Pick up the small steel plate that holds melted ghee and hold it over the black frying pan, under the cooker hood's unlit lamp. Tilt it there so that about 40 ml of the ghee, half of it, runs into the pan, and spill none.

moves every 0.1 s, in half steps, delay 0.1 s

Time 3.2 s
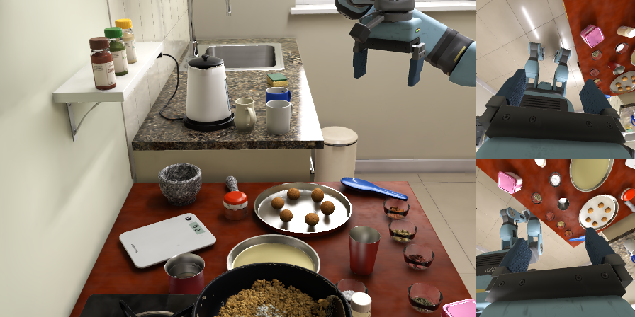C526 R568572479500600500419500559094e574548576 L648580402500600500419500559094e729550344

hold
R498502502
R498504502500502500500
R495510507500504500500
R488516515500508500500
R479530526500514500500e497540522
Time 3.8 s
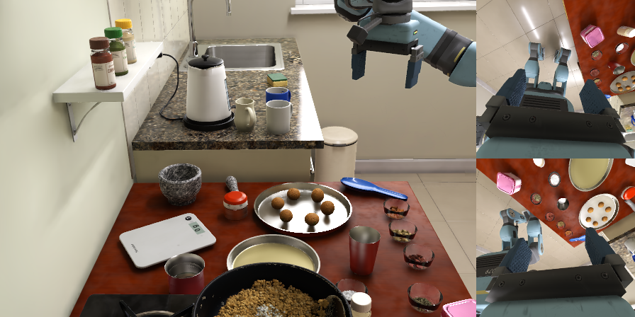C526 R566575481500600500422500563094e573552578 L648580402500600500419500559094e729550344

R471546537500520500500e508540531
R466556544500524500500e525526543
R462564548500528500500e544496548
R459568551500530500500e555480547
R457574557500532500500e555480543
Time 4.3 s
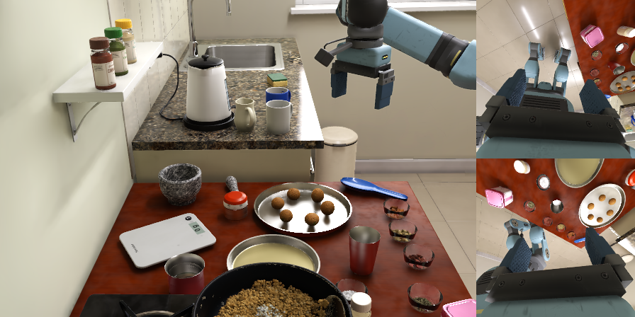C526 R557590492500600499438501578094e581556589 L648580402500600500419500559094e729550344

R455580557498532502496e552480537
R455582555496530501500
R455582553490530501485
R455580551486530502500
R458580547482530502485
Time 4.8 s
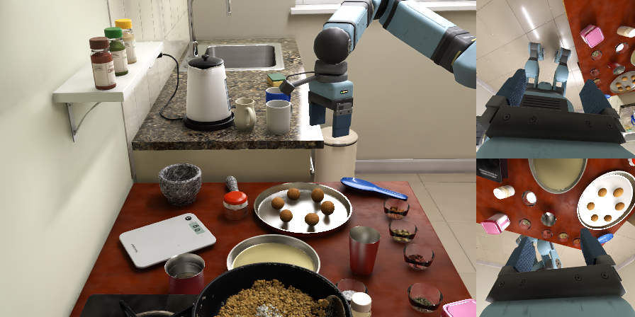C526 R544614508498599490466509594068e593552598 L648580402500600500419500559094e729550344

R460582545480530501500
R461582541478528501485
R461580539476526499500
R461582537474526499486
R463586536474524497500
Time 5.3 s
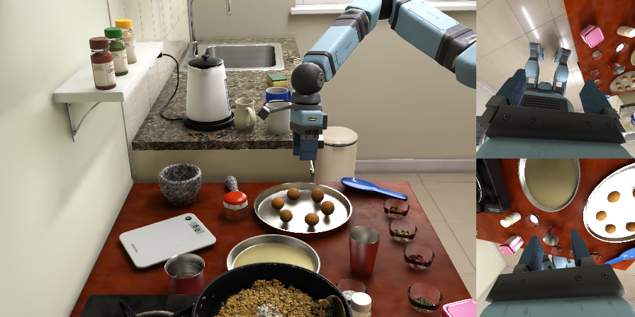C526 R533637519494595468491531595035e598555602 L648580402500600500419500559094e729550344

R466590532476524497493
R466592530478524495500
R471596525481522494500
R473598519483518494500
R480594514489516495500
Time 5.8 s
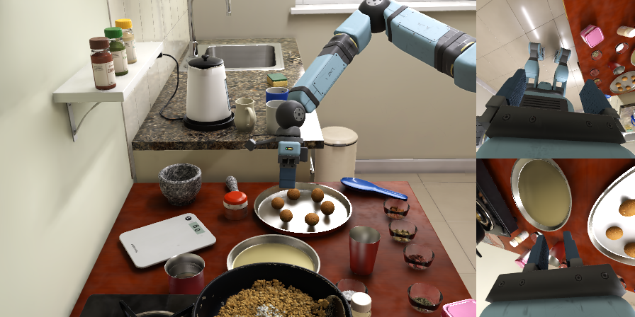C526 R525664526491587452512549587028e593566603 L648580402500600500419500559094e729550344

R487580506495512495500
R492562501498508498500
R496540498
R500520498500500500500
R500508500
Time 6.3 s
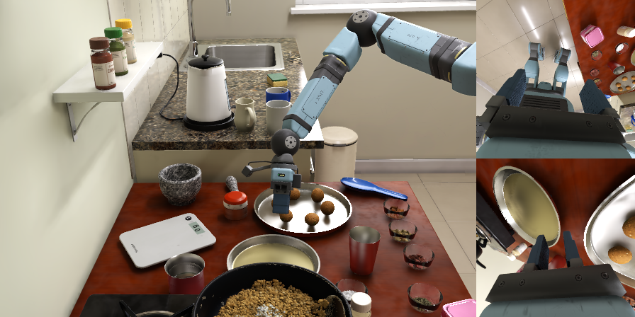C526 R523676526490587451517550585028e587572599 L648580402500600500419500559094e729550344

hold
hold
R500506496
R499514494500500500497
R495524491
R493532489500500500497
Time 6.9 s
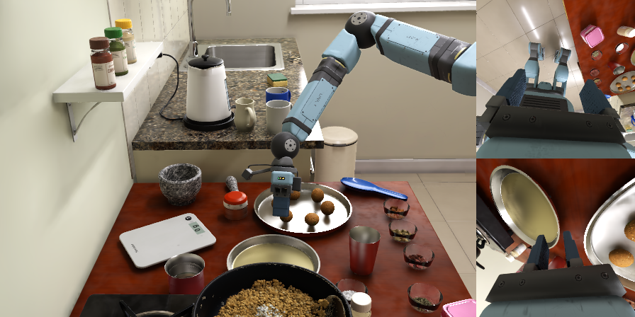C526 R523678526490587451517550585025e584574598 L648580402500600500419500559094e729550344

R494538485
R494540481
R496538481
R496534483
R498526488
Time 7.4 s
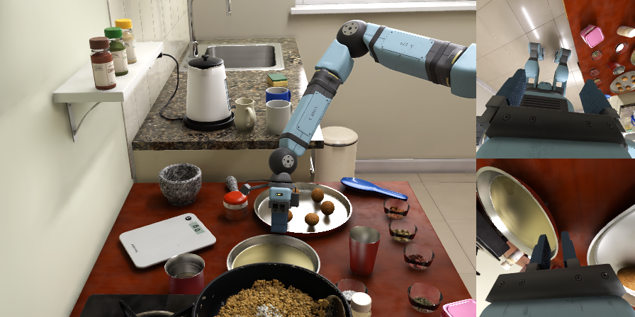C526 R521689521490587451517550585022e578579593 L648580402500600500419500559094e729550344

R499516490500500500497
R499506496
hold
R500500500
R500500500500500500481
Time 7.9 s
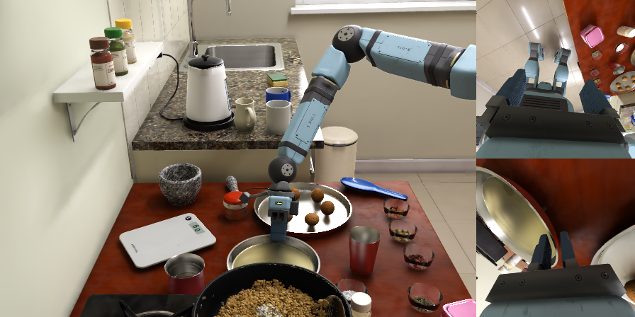C526 R521692520490587451517550585019e576581592 L648580402500600500419500559094e729550344

hold
hold
hold
hold
R500494500
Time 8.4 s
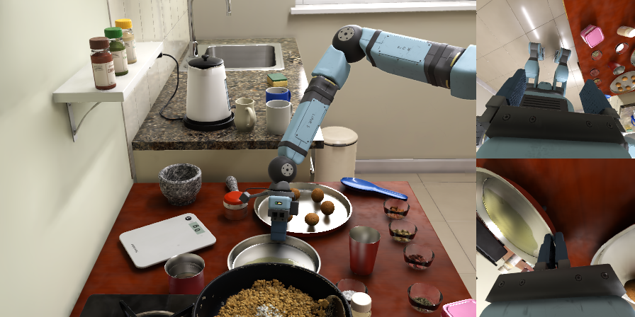C526 R521691520491587451517550585005e576581592 L648580402500600500419500559094e729550344

R500486498
R500472498
R500462500
R500454500
R500448498
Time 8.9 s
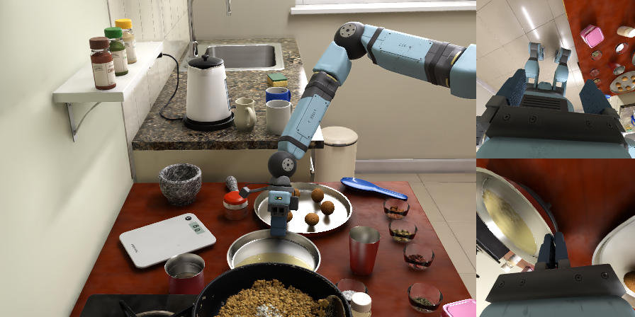C526 R521685520491587452517549585005e579577594 L648580402500600500419500559094e729550344

R500450500
R502458500
R500470500
R500480498e511502509
R500490498
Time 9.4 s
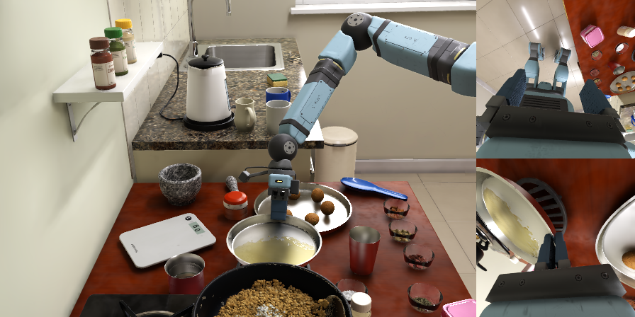C526 R521675520490587452517549585005e583574597 L648580402500600500419500559094e729550344

hold
hold
hold
hold
R500498500496500501500
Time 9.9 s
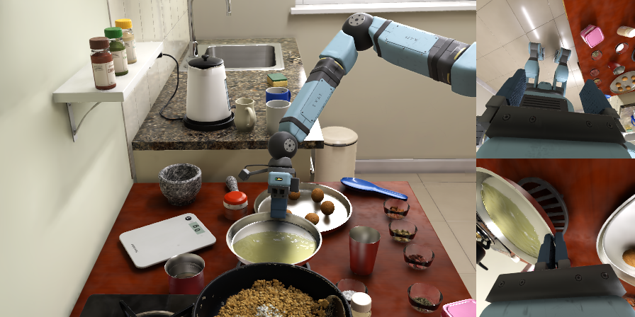C526 R521674520491587452517549585005e584574597 L648580402500600500419500559094e729550344

hold
hold
hold
hold
hold
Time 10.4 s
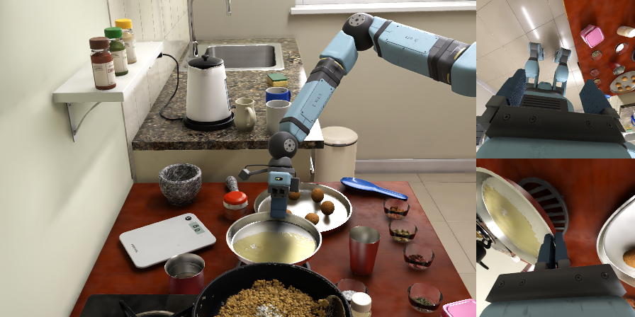C526 R521674520490587451517550585005e584574598 L648580402500600500419500559094e729550344

hold
hold
hold
hold
hold
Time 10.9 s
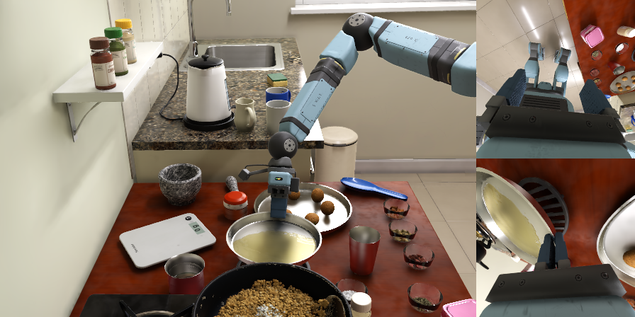C526 R521674520490586451517550585005e584574598 L648580402500600500419500559094e729550344

hold
hold
hold
hold
hold
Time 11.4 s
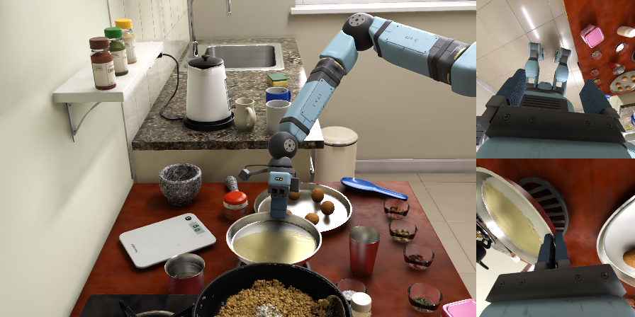C526 R521674520490587451517550585005e584574598 L648580402500600500419500559094e729550344

hold
hold
hold
hold
hold
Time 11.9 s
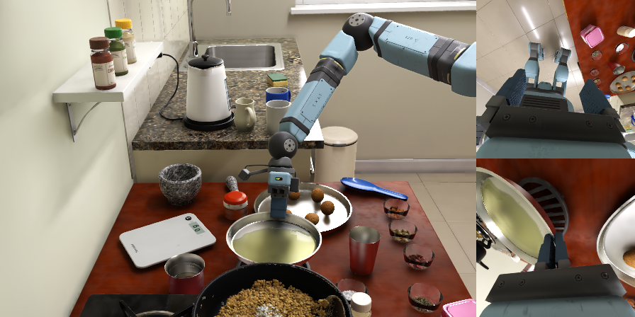C526 R521674520490586451517550585005e584574598 L648580402500600500419500559094e729550344

hold
hold
hold
hold
R500494498
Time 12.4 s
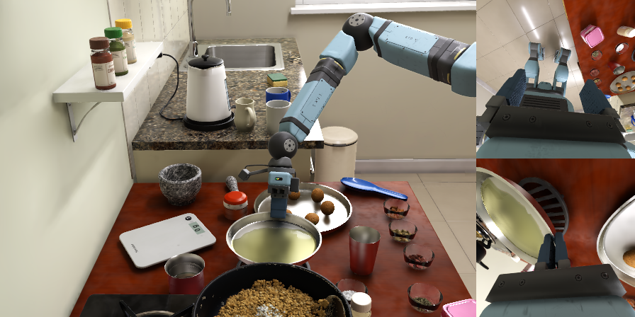C526 R521674520490586451517550585005e584574598 L648580402500600500419500559094e729550344

R500486498
R502474500
R502464500
R500450500
R500438498
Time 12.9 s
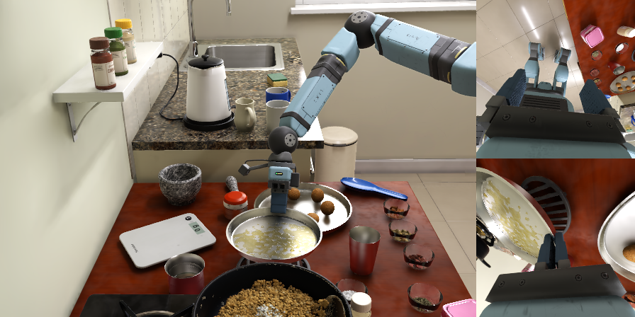C526 R521668520490587451517550585005e587571599 L648580402500600500419500559094e729550344

R500424496498502500500
R501414490
R502412480500502500500
R502416468500502500500
R503430446498502500500
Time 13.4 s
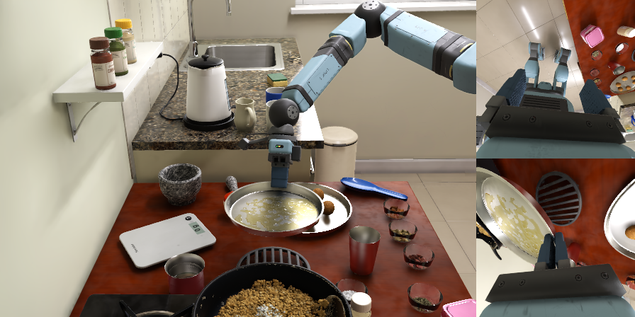C526 R521647517490587452518549585005e592564602 L648580402500600500419500559094e729550344

R503446428498502500500e476510485
R505466414498502500500
R503482410498502500500
R504494408498502500500
R504500406498502500500
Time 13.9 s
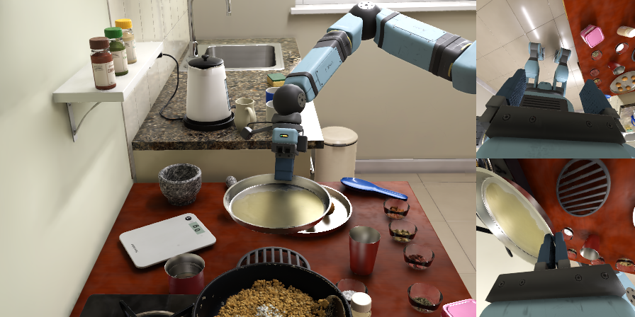C526 R522636495489588453521548585005e582569595 L648580402500600500419500559094e729550344

R504504408
R503506412498500500500
R504508420
R503506430
R501504446498500502500
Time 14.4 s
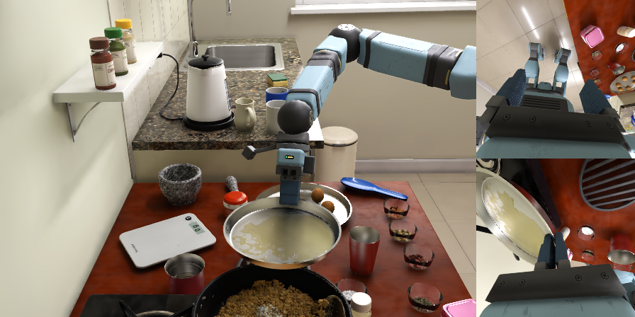C526 R523638472489588453522548585005e568583582 L648580402500600500419500559094e729550344

R501502458
R502500472
R502500482498500500500
R501492492502500498500
R500484498506500499500
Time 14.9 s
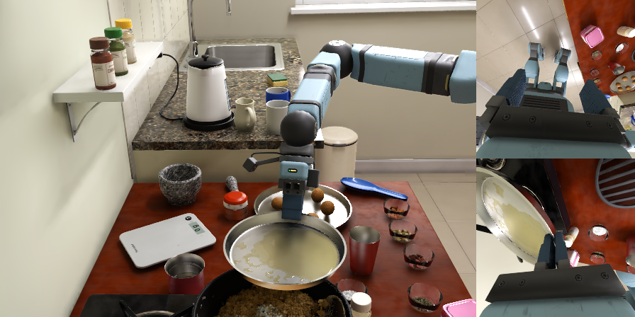C526 R523639463490588455522547586005e564589577 L648580402500600500419500559094e729550344

R500478500508500497500
R500476500512500498500
R500474498514500498500
R500472498515500496500
R500470496515500496500
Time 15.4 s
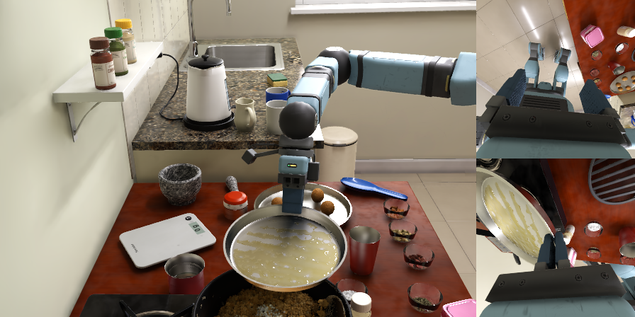C526 R523633463492594466523535591005e561593572 L648580402500600500419500559094e729550344

R499468496517500496500
R499468494519500496500
R497466490519500494500
R498462488519500494500
R498460488519500496500
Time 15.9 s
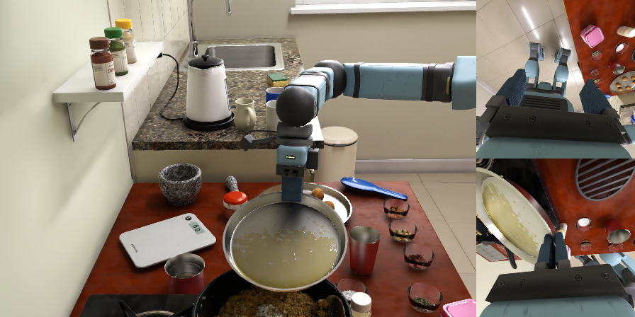C526 R523625461497599484525517595005e555599560 L648580402500600500419500559094e729550344

R498462488519500496500
R498462486519500496500
R496466483517500496500
R496470483515500496500e484492450
R498472486513500496500e487474462
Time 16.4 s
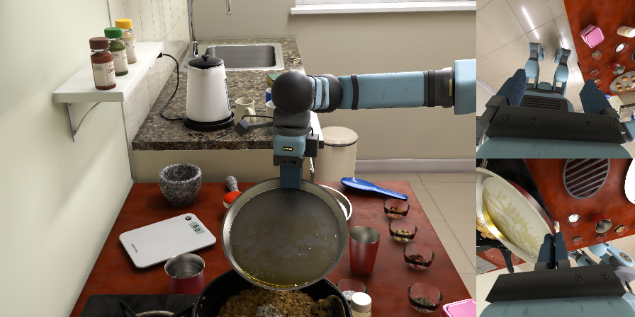C526 R522615457501600503525497597005e550601545 L648580402500600500419500559094e729550344

R498474486512500498500e488464466
R500478488510500499500e491462475
R499482492506500499500e494460485
R499490496502500498500e497476492
R498496500500500500500e499492496
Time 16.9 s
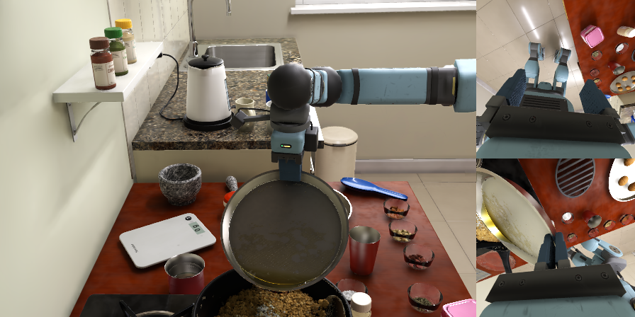C526 R521609454504599514525486596005e548592539 L648580402500600500419500559094e729550344

Re500500500
hold
hold
hold
hold
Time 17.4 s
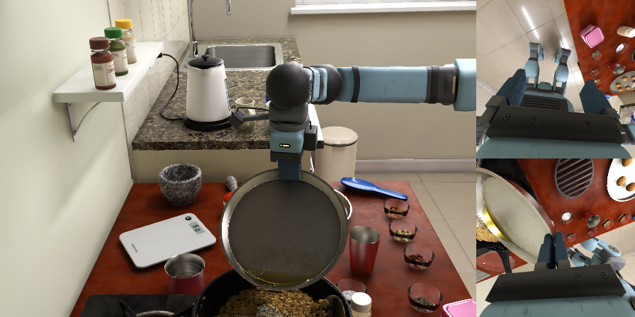C526 R521609454504599514525485596005e548592540 L648580402500600500419500559094e729550344

hold
hold
hold
hold
hold
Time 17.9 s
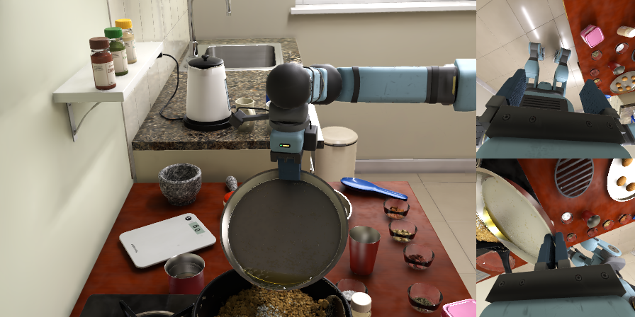C526 R521609454504599514525486596005e548592540 L648580402500600500419500559094e729550344

hold
hold
hold
hold
hold
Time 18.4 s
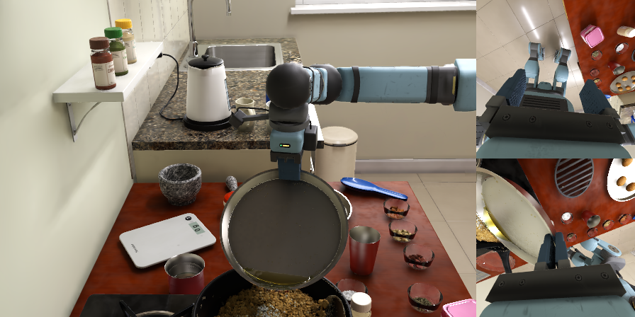C526 R521609454504599514525486596005e548592540 L648580402500600500419500559094e729550344

hold
hold
hold
R500498498500500500500
hold
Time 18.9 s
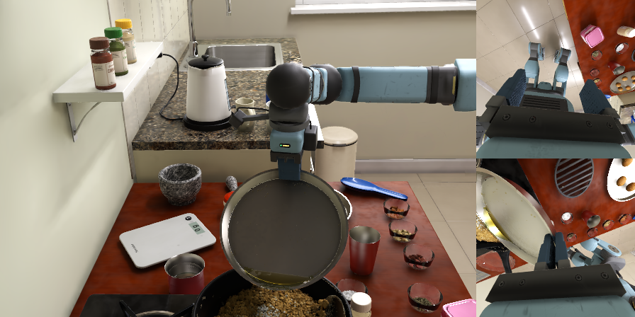C526 R521609454504599514525485596005e548592539 L648580402500600500419500559094e729550344

hold
hold
hold
hold
hold
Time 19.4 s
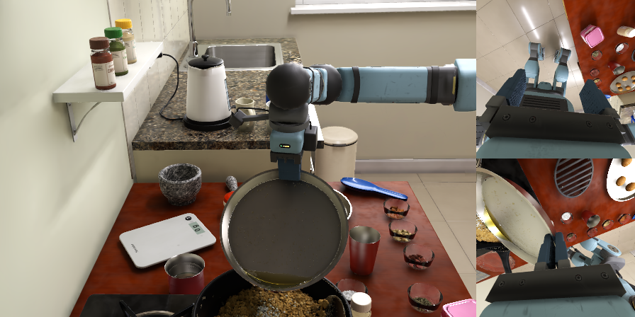C526 R521609454504599514525485596005e548592539 L648580402500600500419500559094e729550344

hold
hold
hold
hold
hold
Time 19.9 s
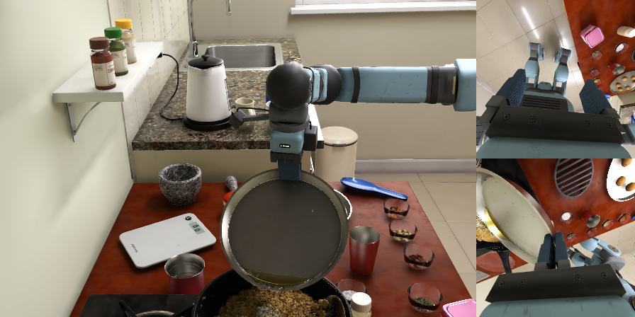C526 R521609454504599514525485596005e548592539 L648580402500600500419500559094e729550344

hold
hold
hold
hold
hold
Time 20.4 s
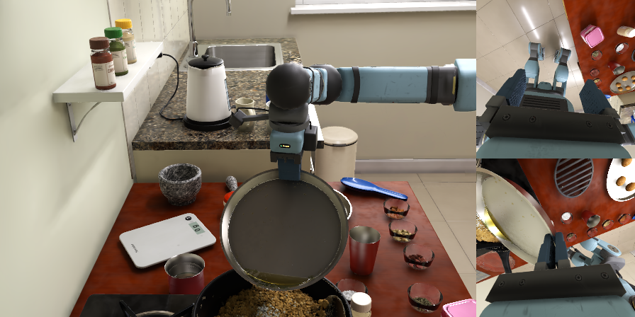C526 R521609454504599514525485596005e548592539 L648580402500600500419500559094e729550344

hold
hold
hold
hold
hold
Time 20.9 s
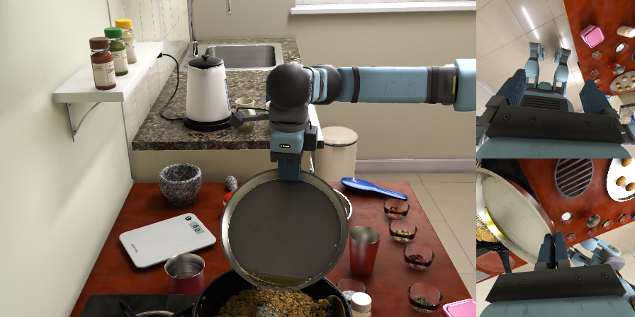C526 R521609454504599514525485596005e548592539 L648580402500600500419500559094e729550344

hold
hold
hold
hold
hold
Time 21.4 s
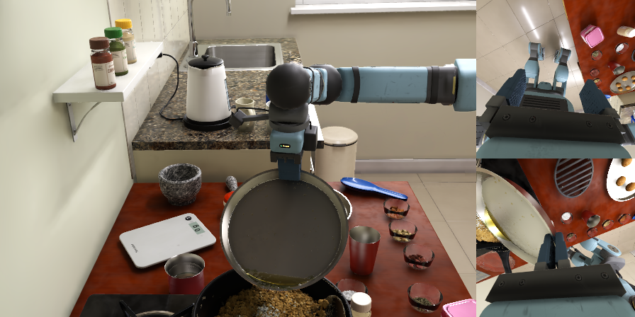C526 R521609454504599514525485596005e548592539 L648580402500600500419500559094e729550344

hold
hold
hold
hold
hold
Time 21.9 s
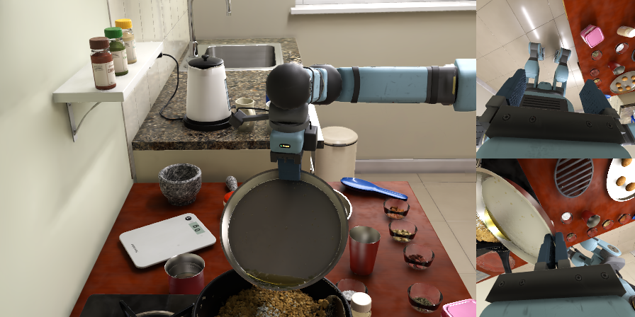C526 R521609454504599514525485596005e548592539 L648580402500600500419500559094e729550344

hold
hold
hold
hold
hold
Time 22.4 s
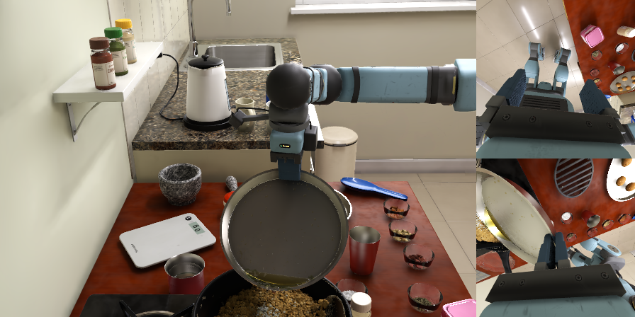C526 R521609454504599514525485596005e548592539 L648580402500600500419500559094e729550344

hold
hold
hold
hold
hold
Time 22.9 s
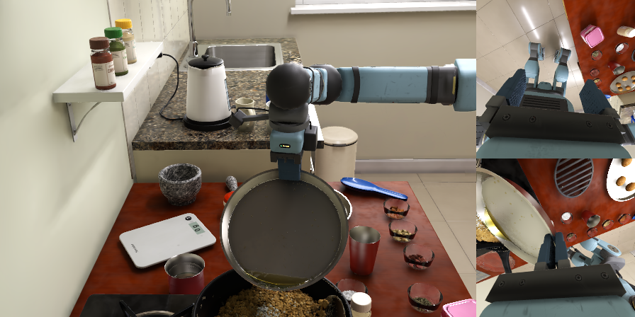C526 R521609454504599514525485596005e548592539 L648580402500600500419500559094e729550344

hold
hold
hold
R504526515483500504500
R508554529467500508500
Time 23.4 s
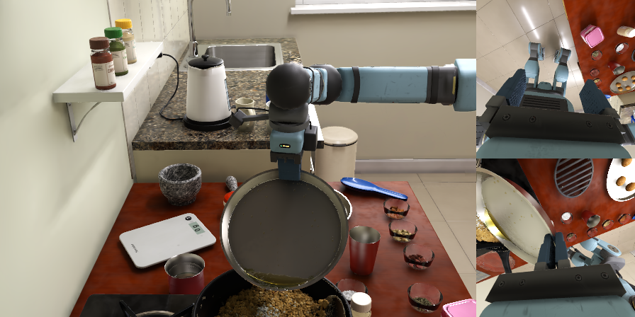C526 R521610454504599513525487596005e549593543 L648580402500600500419500559094e728550344

R508564535461500509500
R506562529461500509500
R507562521463500509500
R506558517465500510500
R502550512467500508500
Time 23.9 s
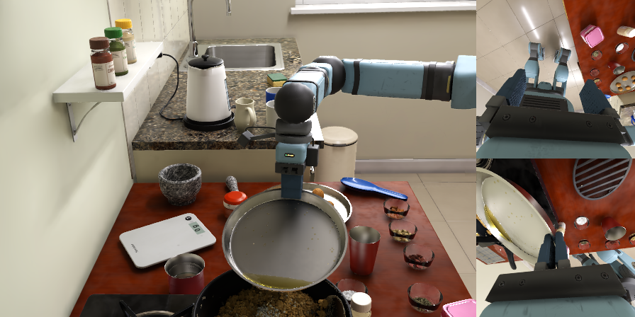C526 R523627461495597478524522594005e558592568 L648580402500600500419500559094e729550344

R501542508469500506500
R501536504475500507500
R502530500481500506500
R500520500485500504500
R500514500490500503500
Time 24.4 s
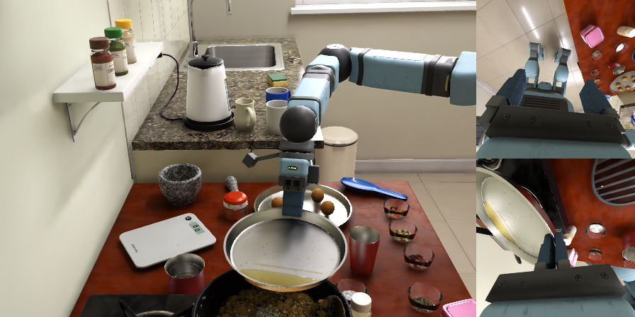C526 R523638463490589457522545587005e564589577 L648580402500600500419500559094e729550344

hold
hold
hold
R500498500
hold
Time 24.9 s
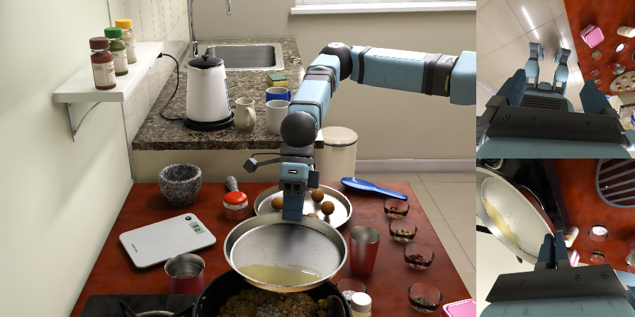C526 R523639463489588454522547586005e564589577 L648580402500600500419500559094e729550344

hold
hold
hold
hold
hold
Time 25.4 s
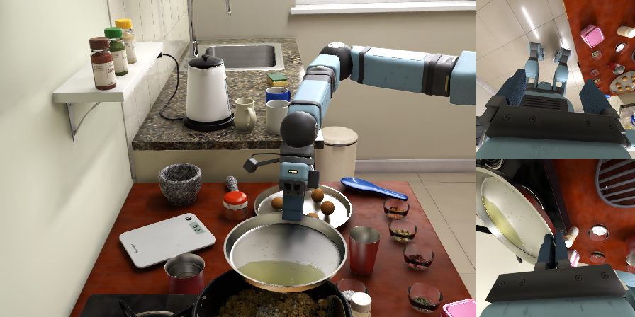C526 R523639463489588454522547586005e564589577 L648580402500600500419500559094e729550344

hold
hold
hold
hold
hold
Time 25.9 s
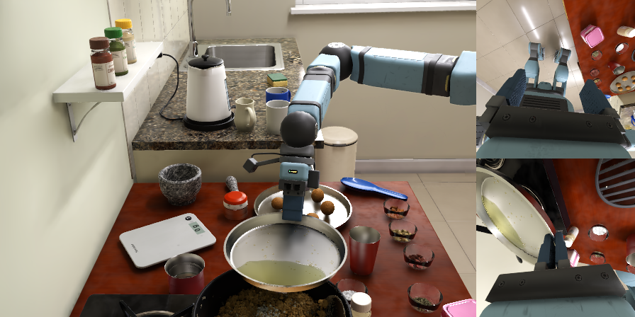C526 R523639463489588454522547585005e564589577 L648580402500600500419500559094e729550344

hold
hold
hold
hold
hold
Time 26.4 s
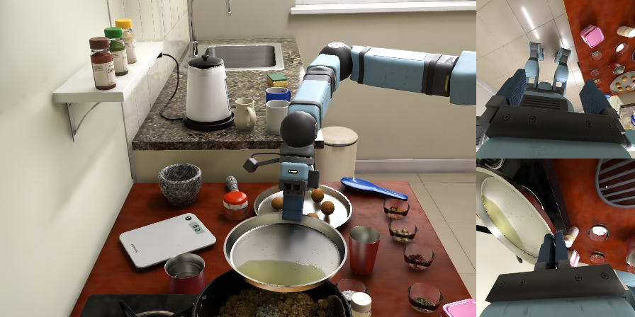C526 R523639463489588454522547585005e564589577 L648580402500600500419500559094e729550344

hold
hold
hold
hold
hold
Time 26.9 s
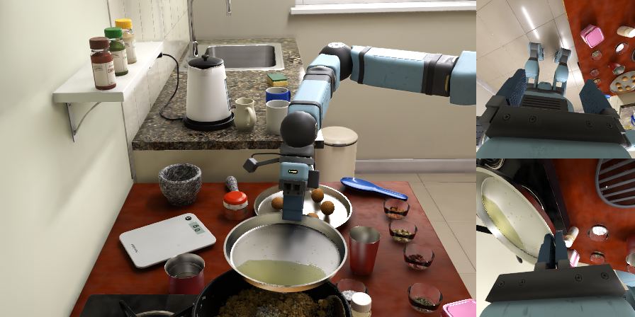C526 R523639463489588454522547585005e564589577 L648580402500600500419500559094e729550344

hold
hold
hold
hold
hold
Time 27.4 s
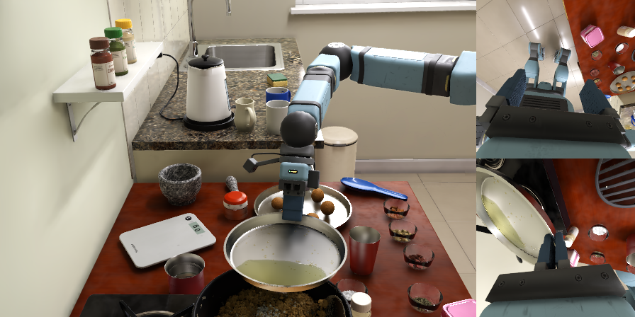C526 R523639463489588454522547585005e564589577 L648580402500600500419500559094e729550344

hold
hold
hold
hold
hold
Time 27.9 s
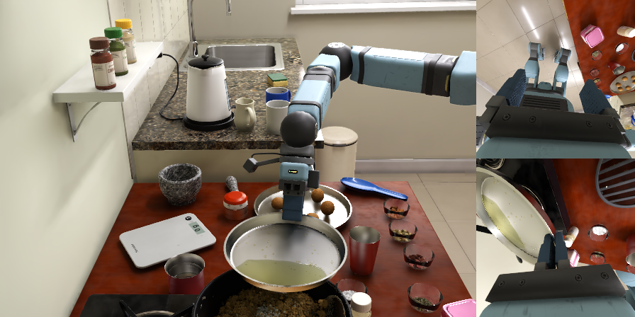C526 R523639463489588454522547585005e564589577 L648580402500600500419500559094e729550344

hold
hold
hold
hold
hold
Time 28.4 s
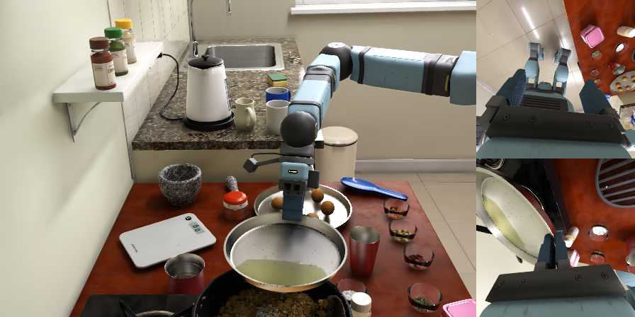C526 R523639463489588454522547585005e564589577 L648580402500600500419500559094e729550344

hold
hold
hold
hold
hold
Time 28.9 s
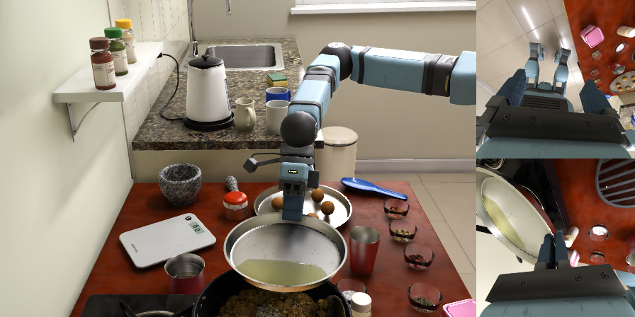C526 R523639463489588454522547585005e564589577 L648580402500600500419500559094e729550344

hold
hold
hold
hold
hold
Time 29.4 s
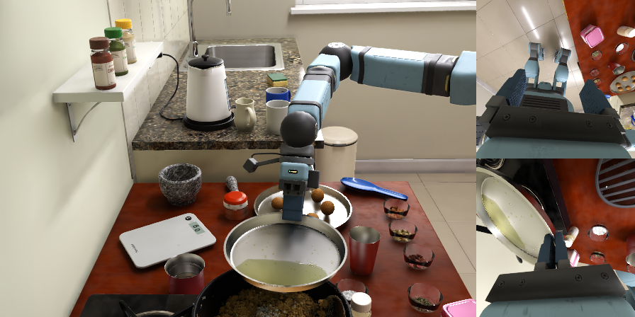C526 R523639463489588454522547585005e564589577 L648580402500600500419500559094e729550344

hold
hold
hold
hold
hold
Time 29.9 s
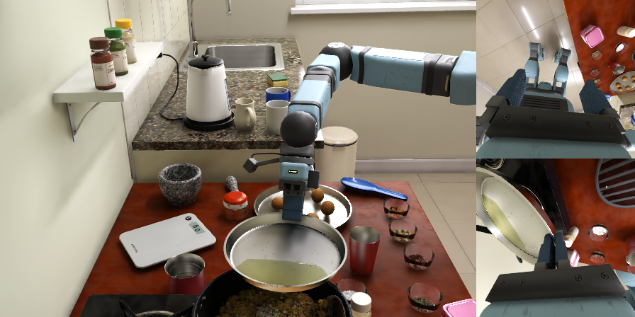C526 R523639463489588454522547585005e564589577 L648580402500600500419500559094e729550344

hold
hold
hold
hold
R499498506
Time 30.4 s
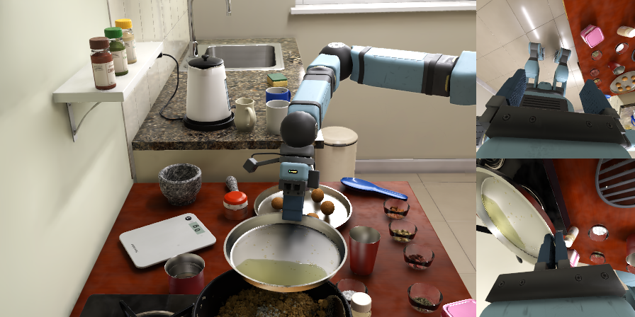C526 R523639463489588454522547585005e564589577 L648580402500600500419500559094e729550344

R500496514
R500494528
R501492542496500500500
R499490558
R499490570e540478547
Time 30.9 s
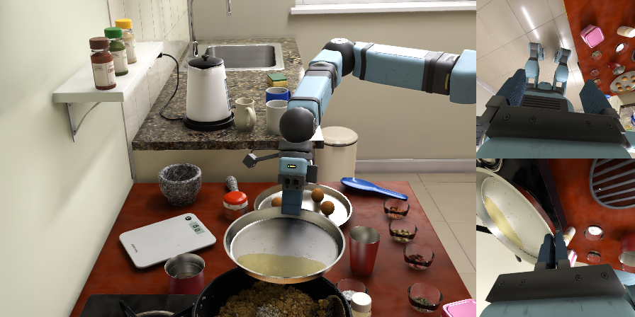C526 R523638470489588453522548585005e569585584 L648580402500600500419500559094e729550344

R498490582
R496490592500498502500
R498496598
R498500598
R496510596498498500500
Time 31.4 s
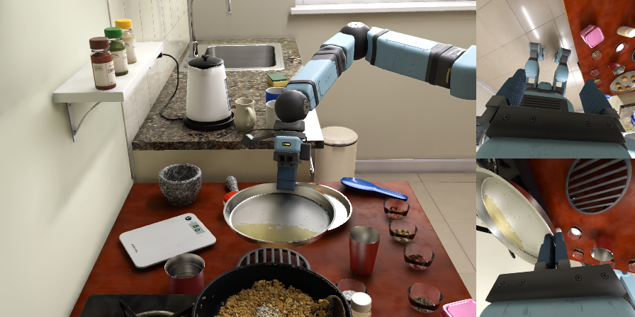C526 R522637497489588453520548585005e585577599 L648580402500600500419500559094e729550344

R497524590e550486535
R496548578500498500500e535496525
R496568564500498500500e519500512
R496582544e500504500
R498590528500498500500e487510492
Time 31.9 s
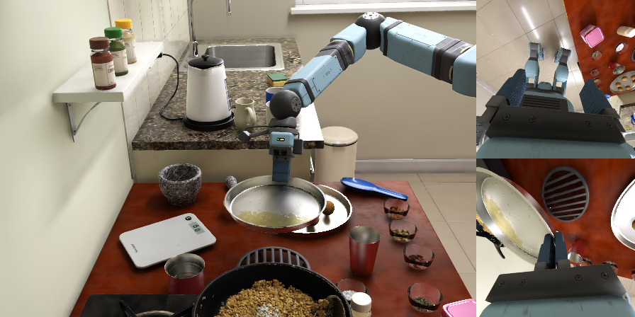C526 R522649516491588453519548586005e592575604 L648580402500600500419500559094e729550344

R498594516e476514485
R499596510e472518482
R499592506e470518480
R500584502e469520478
R502572500e469520476
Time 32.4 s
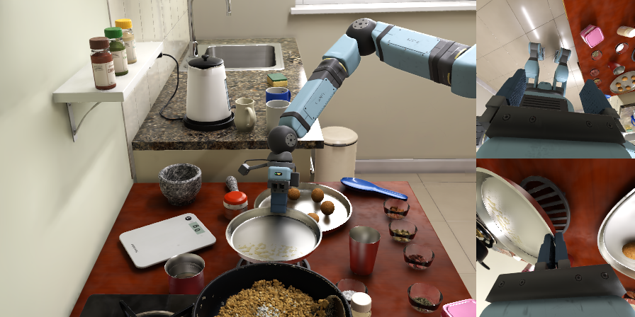C526 R521677520491588453518548586005e584580599 L648580402500600500419500559094e729550344

R502558500e478518483
R502544500
R500532498
R500524500
R500518500
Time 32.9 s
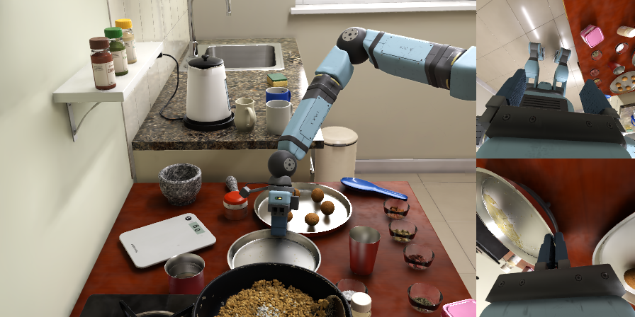C526 R521689520491588453518547586005e579584595 L648580402500600500419500559094e729550344

R500512500
R500506500
hold
hold
hold
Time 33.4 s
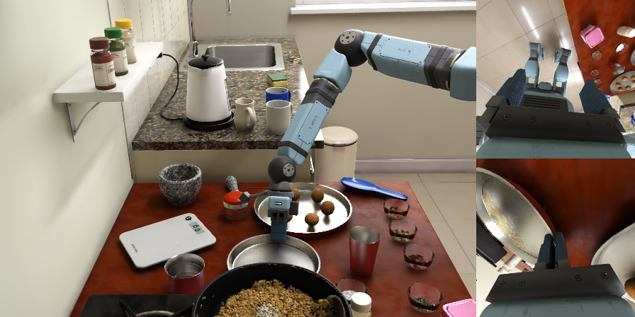C526 R521691519491588453518548586005e578584594 L648580402500600500419500559094e729550344

hold
R500502500500500500517
hold
hold
hold
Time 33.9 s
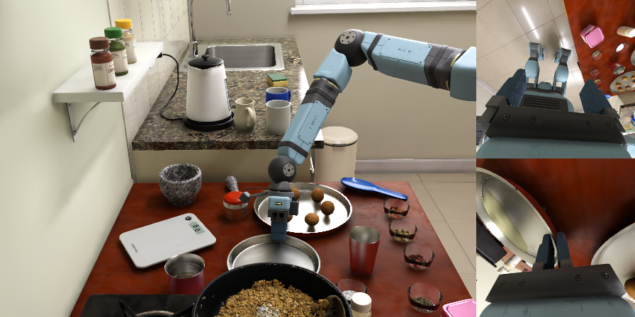C526 R521692520491588453518548586022e578584594 L648580402500600500419500559094e729550344

R502494502
R503486506
R502472514
R504454519
R505436521500500500509
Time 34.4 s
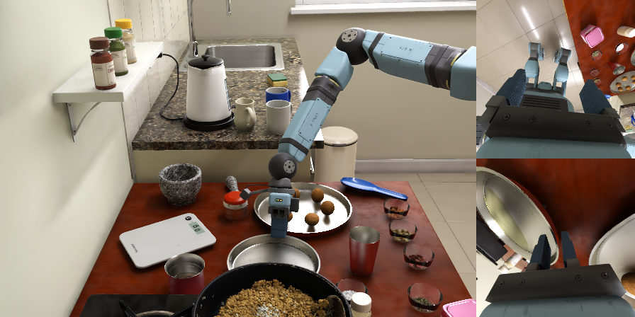C526 R522686522491588453518548586022e582582597 L648580402500600500419500559094e729550344

R505420525
R503412523500498500530
R502412518e548480532
R502420514500500498515e541486525
R503430510
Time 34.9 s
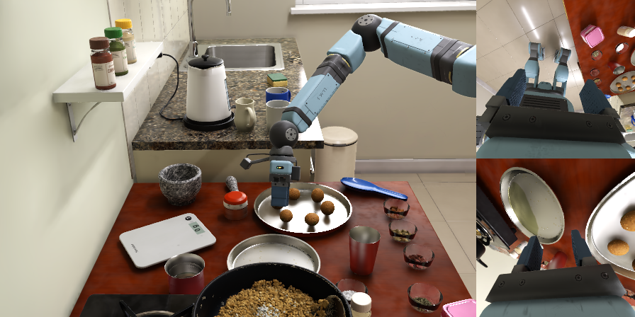C526 R523665527491588453517548586061e595575606 L648580402500600500419500559094e729550344

R501448506
R500464504
R500482502
hold
R500500500
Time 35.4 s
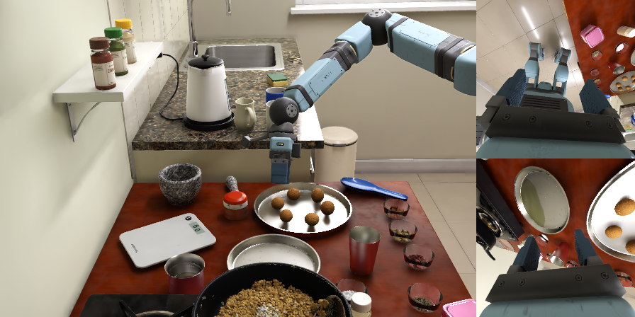C526 R523654529492588453518548586061e599573608 L648580402500600500419500559094e729550344

hold
hold
hold
hold
hold
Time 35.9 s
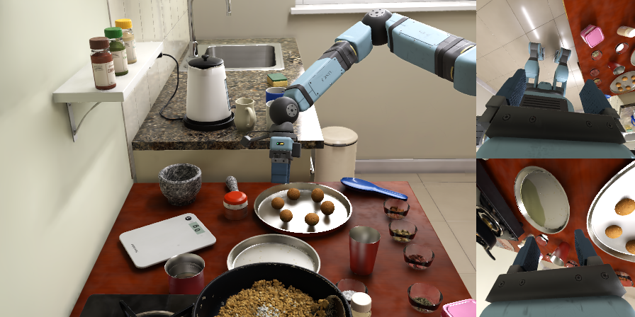C526 R523654529492588453518548586061e599573608 L648580402500600500419500559094e729550344

hold
hold
hold
hold
hold
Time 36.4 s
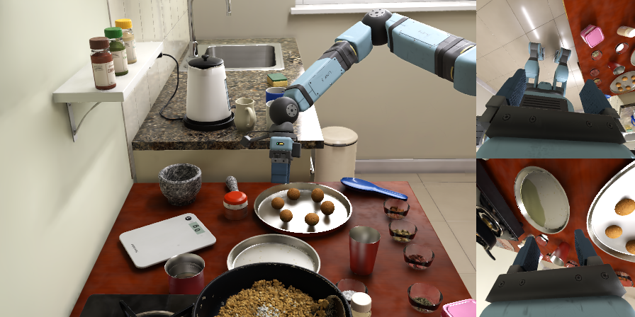C526 R523654529492588453518548586061e599573608 L648580402500600500419500559094e729550344

hold
hold
hold
hold
hold
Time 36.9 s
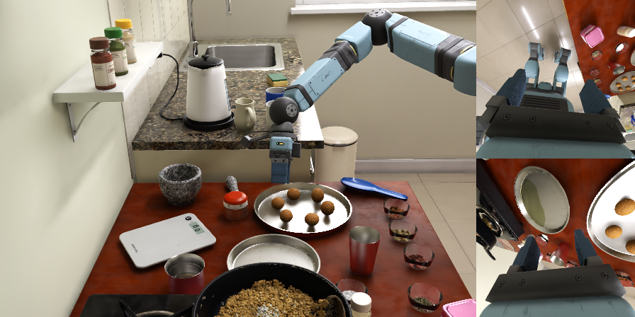C526 R523654529492588453518548586061e599573608 L648580402500600500419500559094e729550344

hold
hold
hold
hold
hold
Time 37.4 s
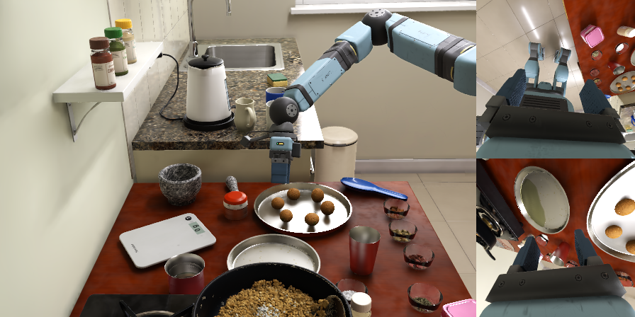C526 R523654529492588453518548586061e599573608 L648580402500600500419500559094e729550344

hold
hold
hold
hold
hold
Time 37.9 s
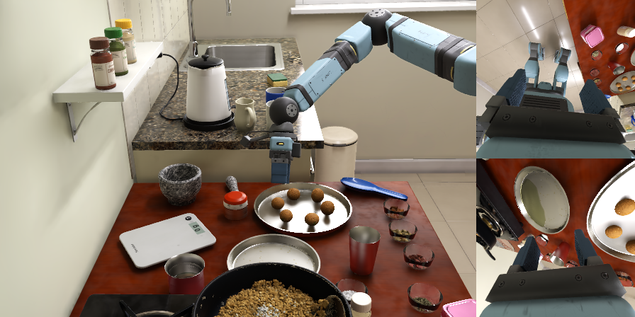C526 R523654529492588453518548586061e599573608 L648580402500600500419500559094e729550344

done
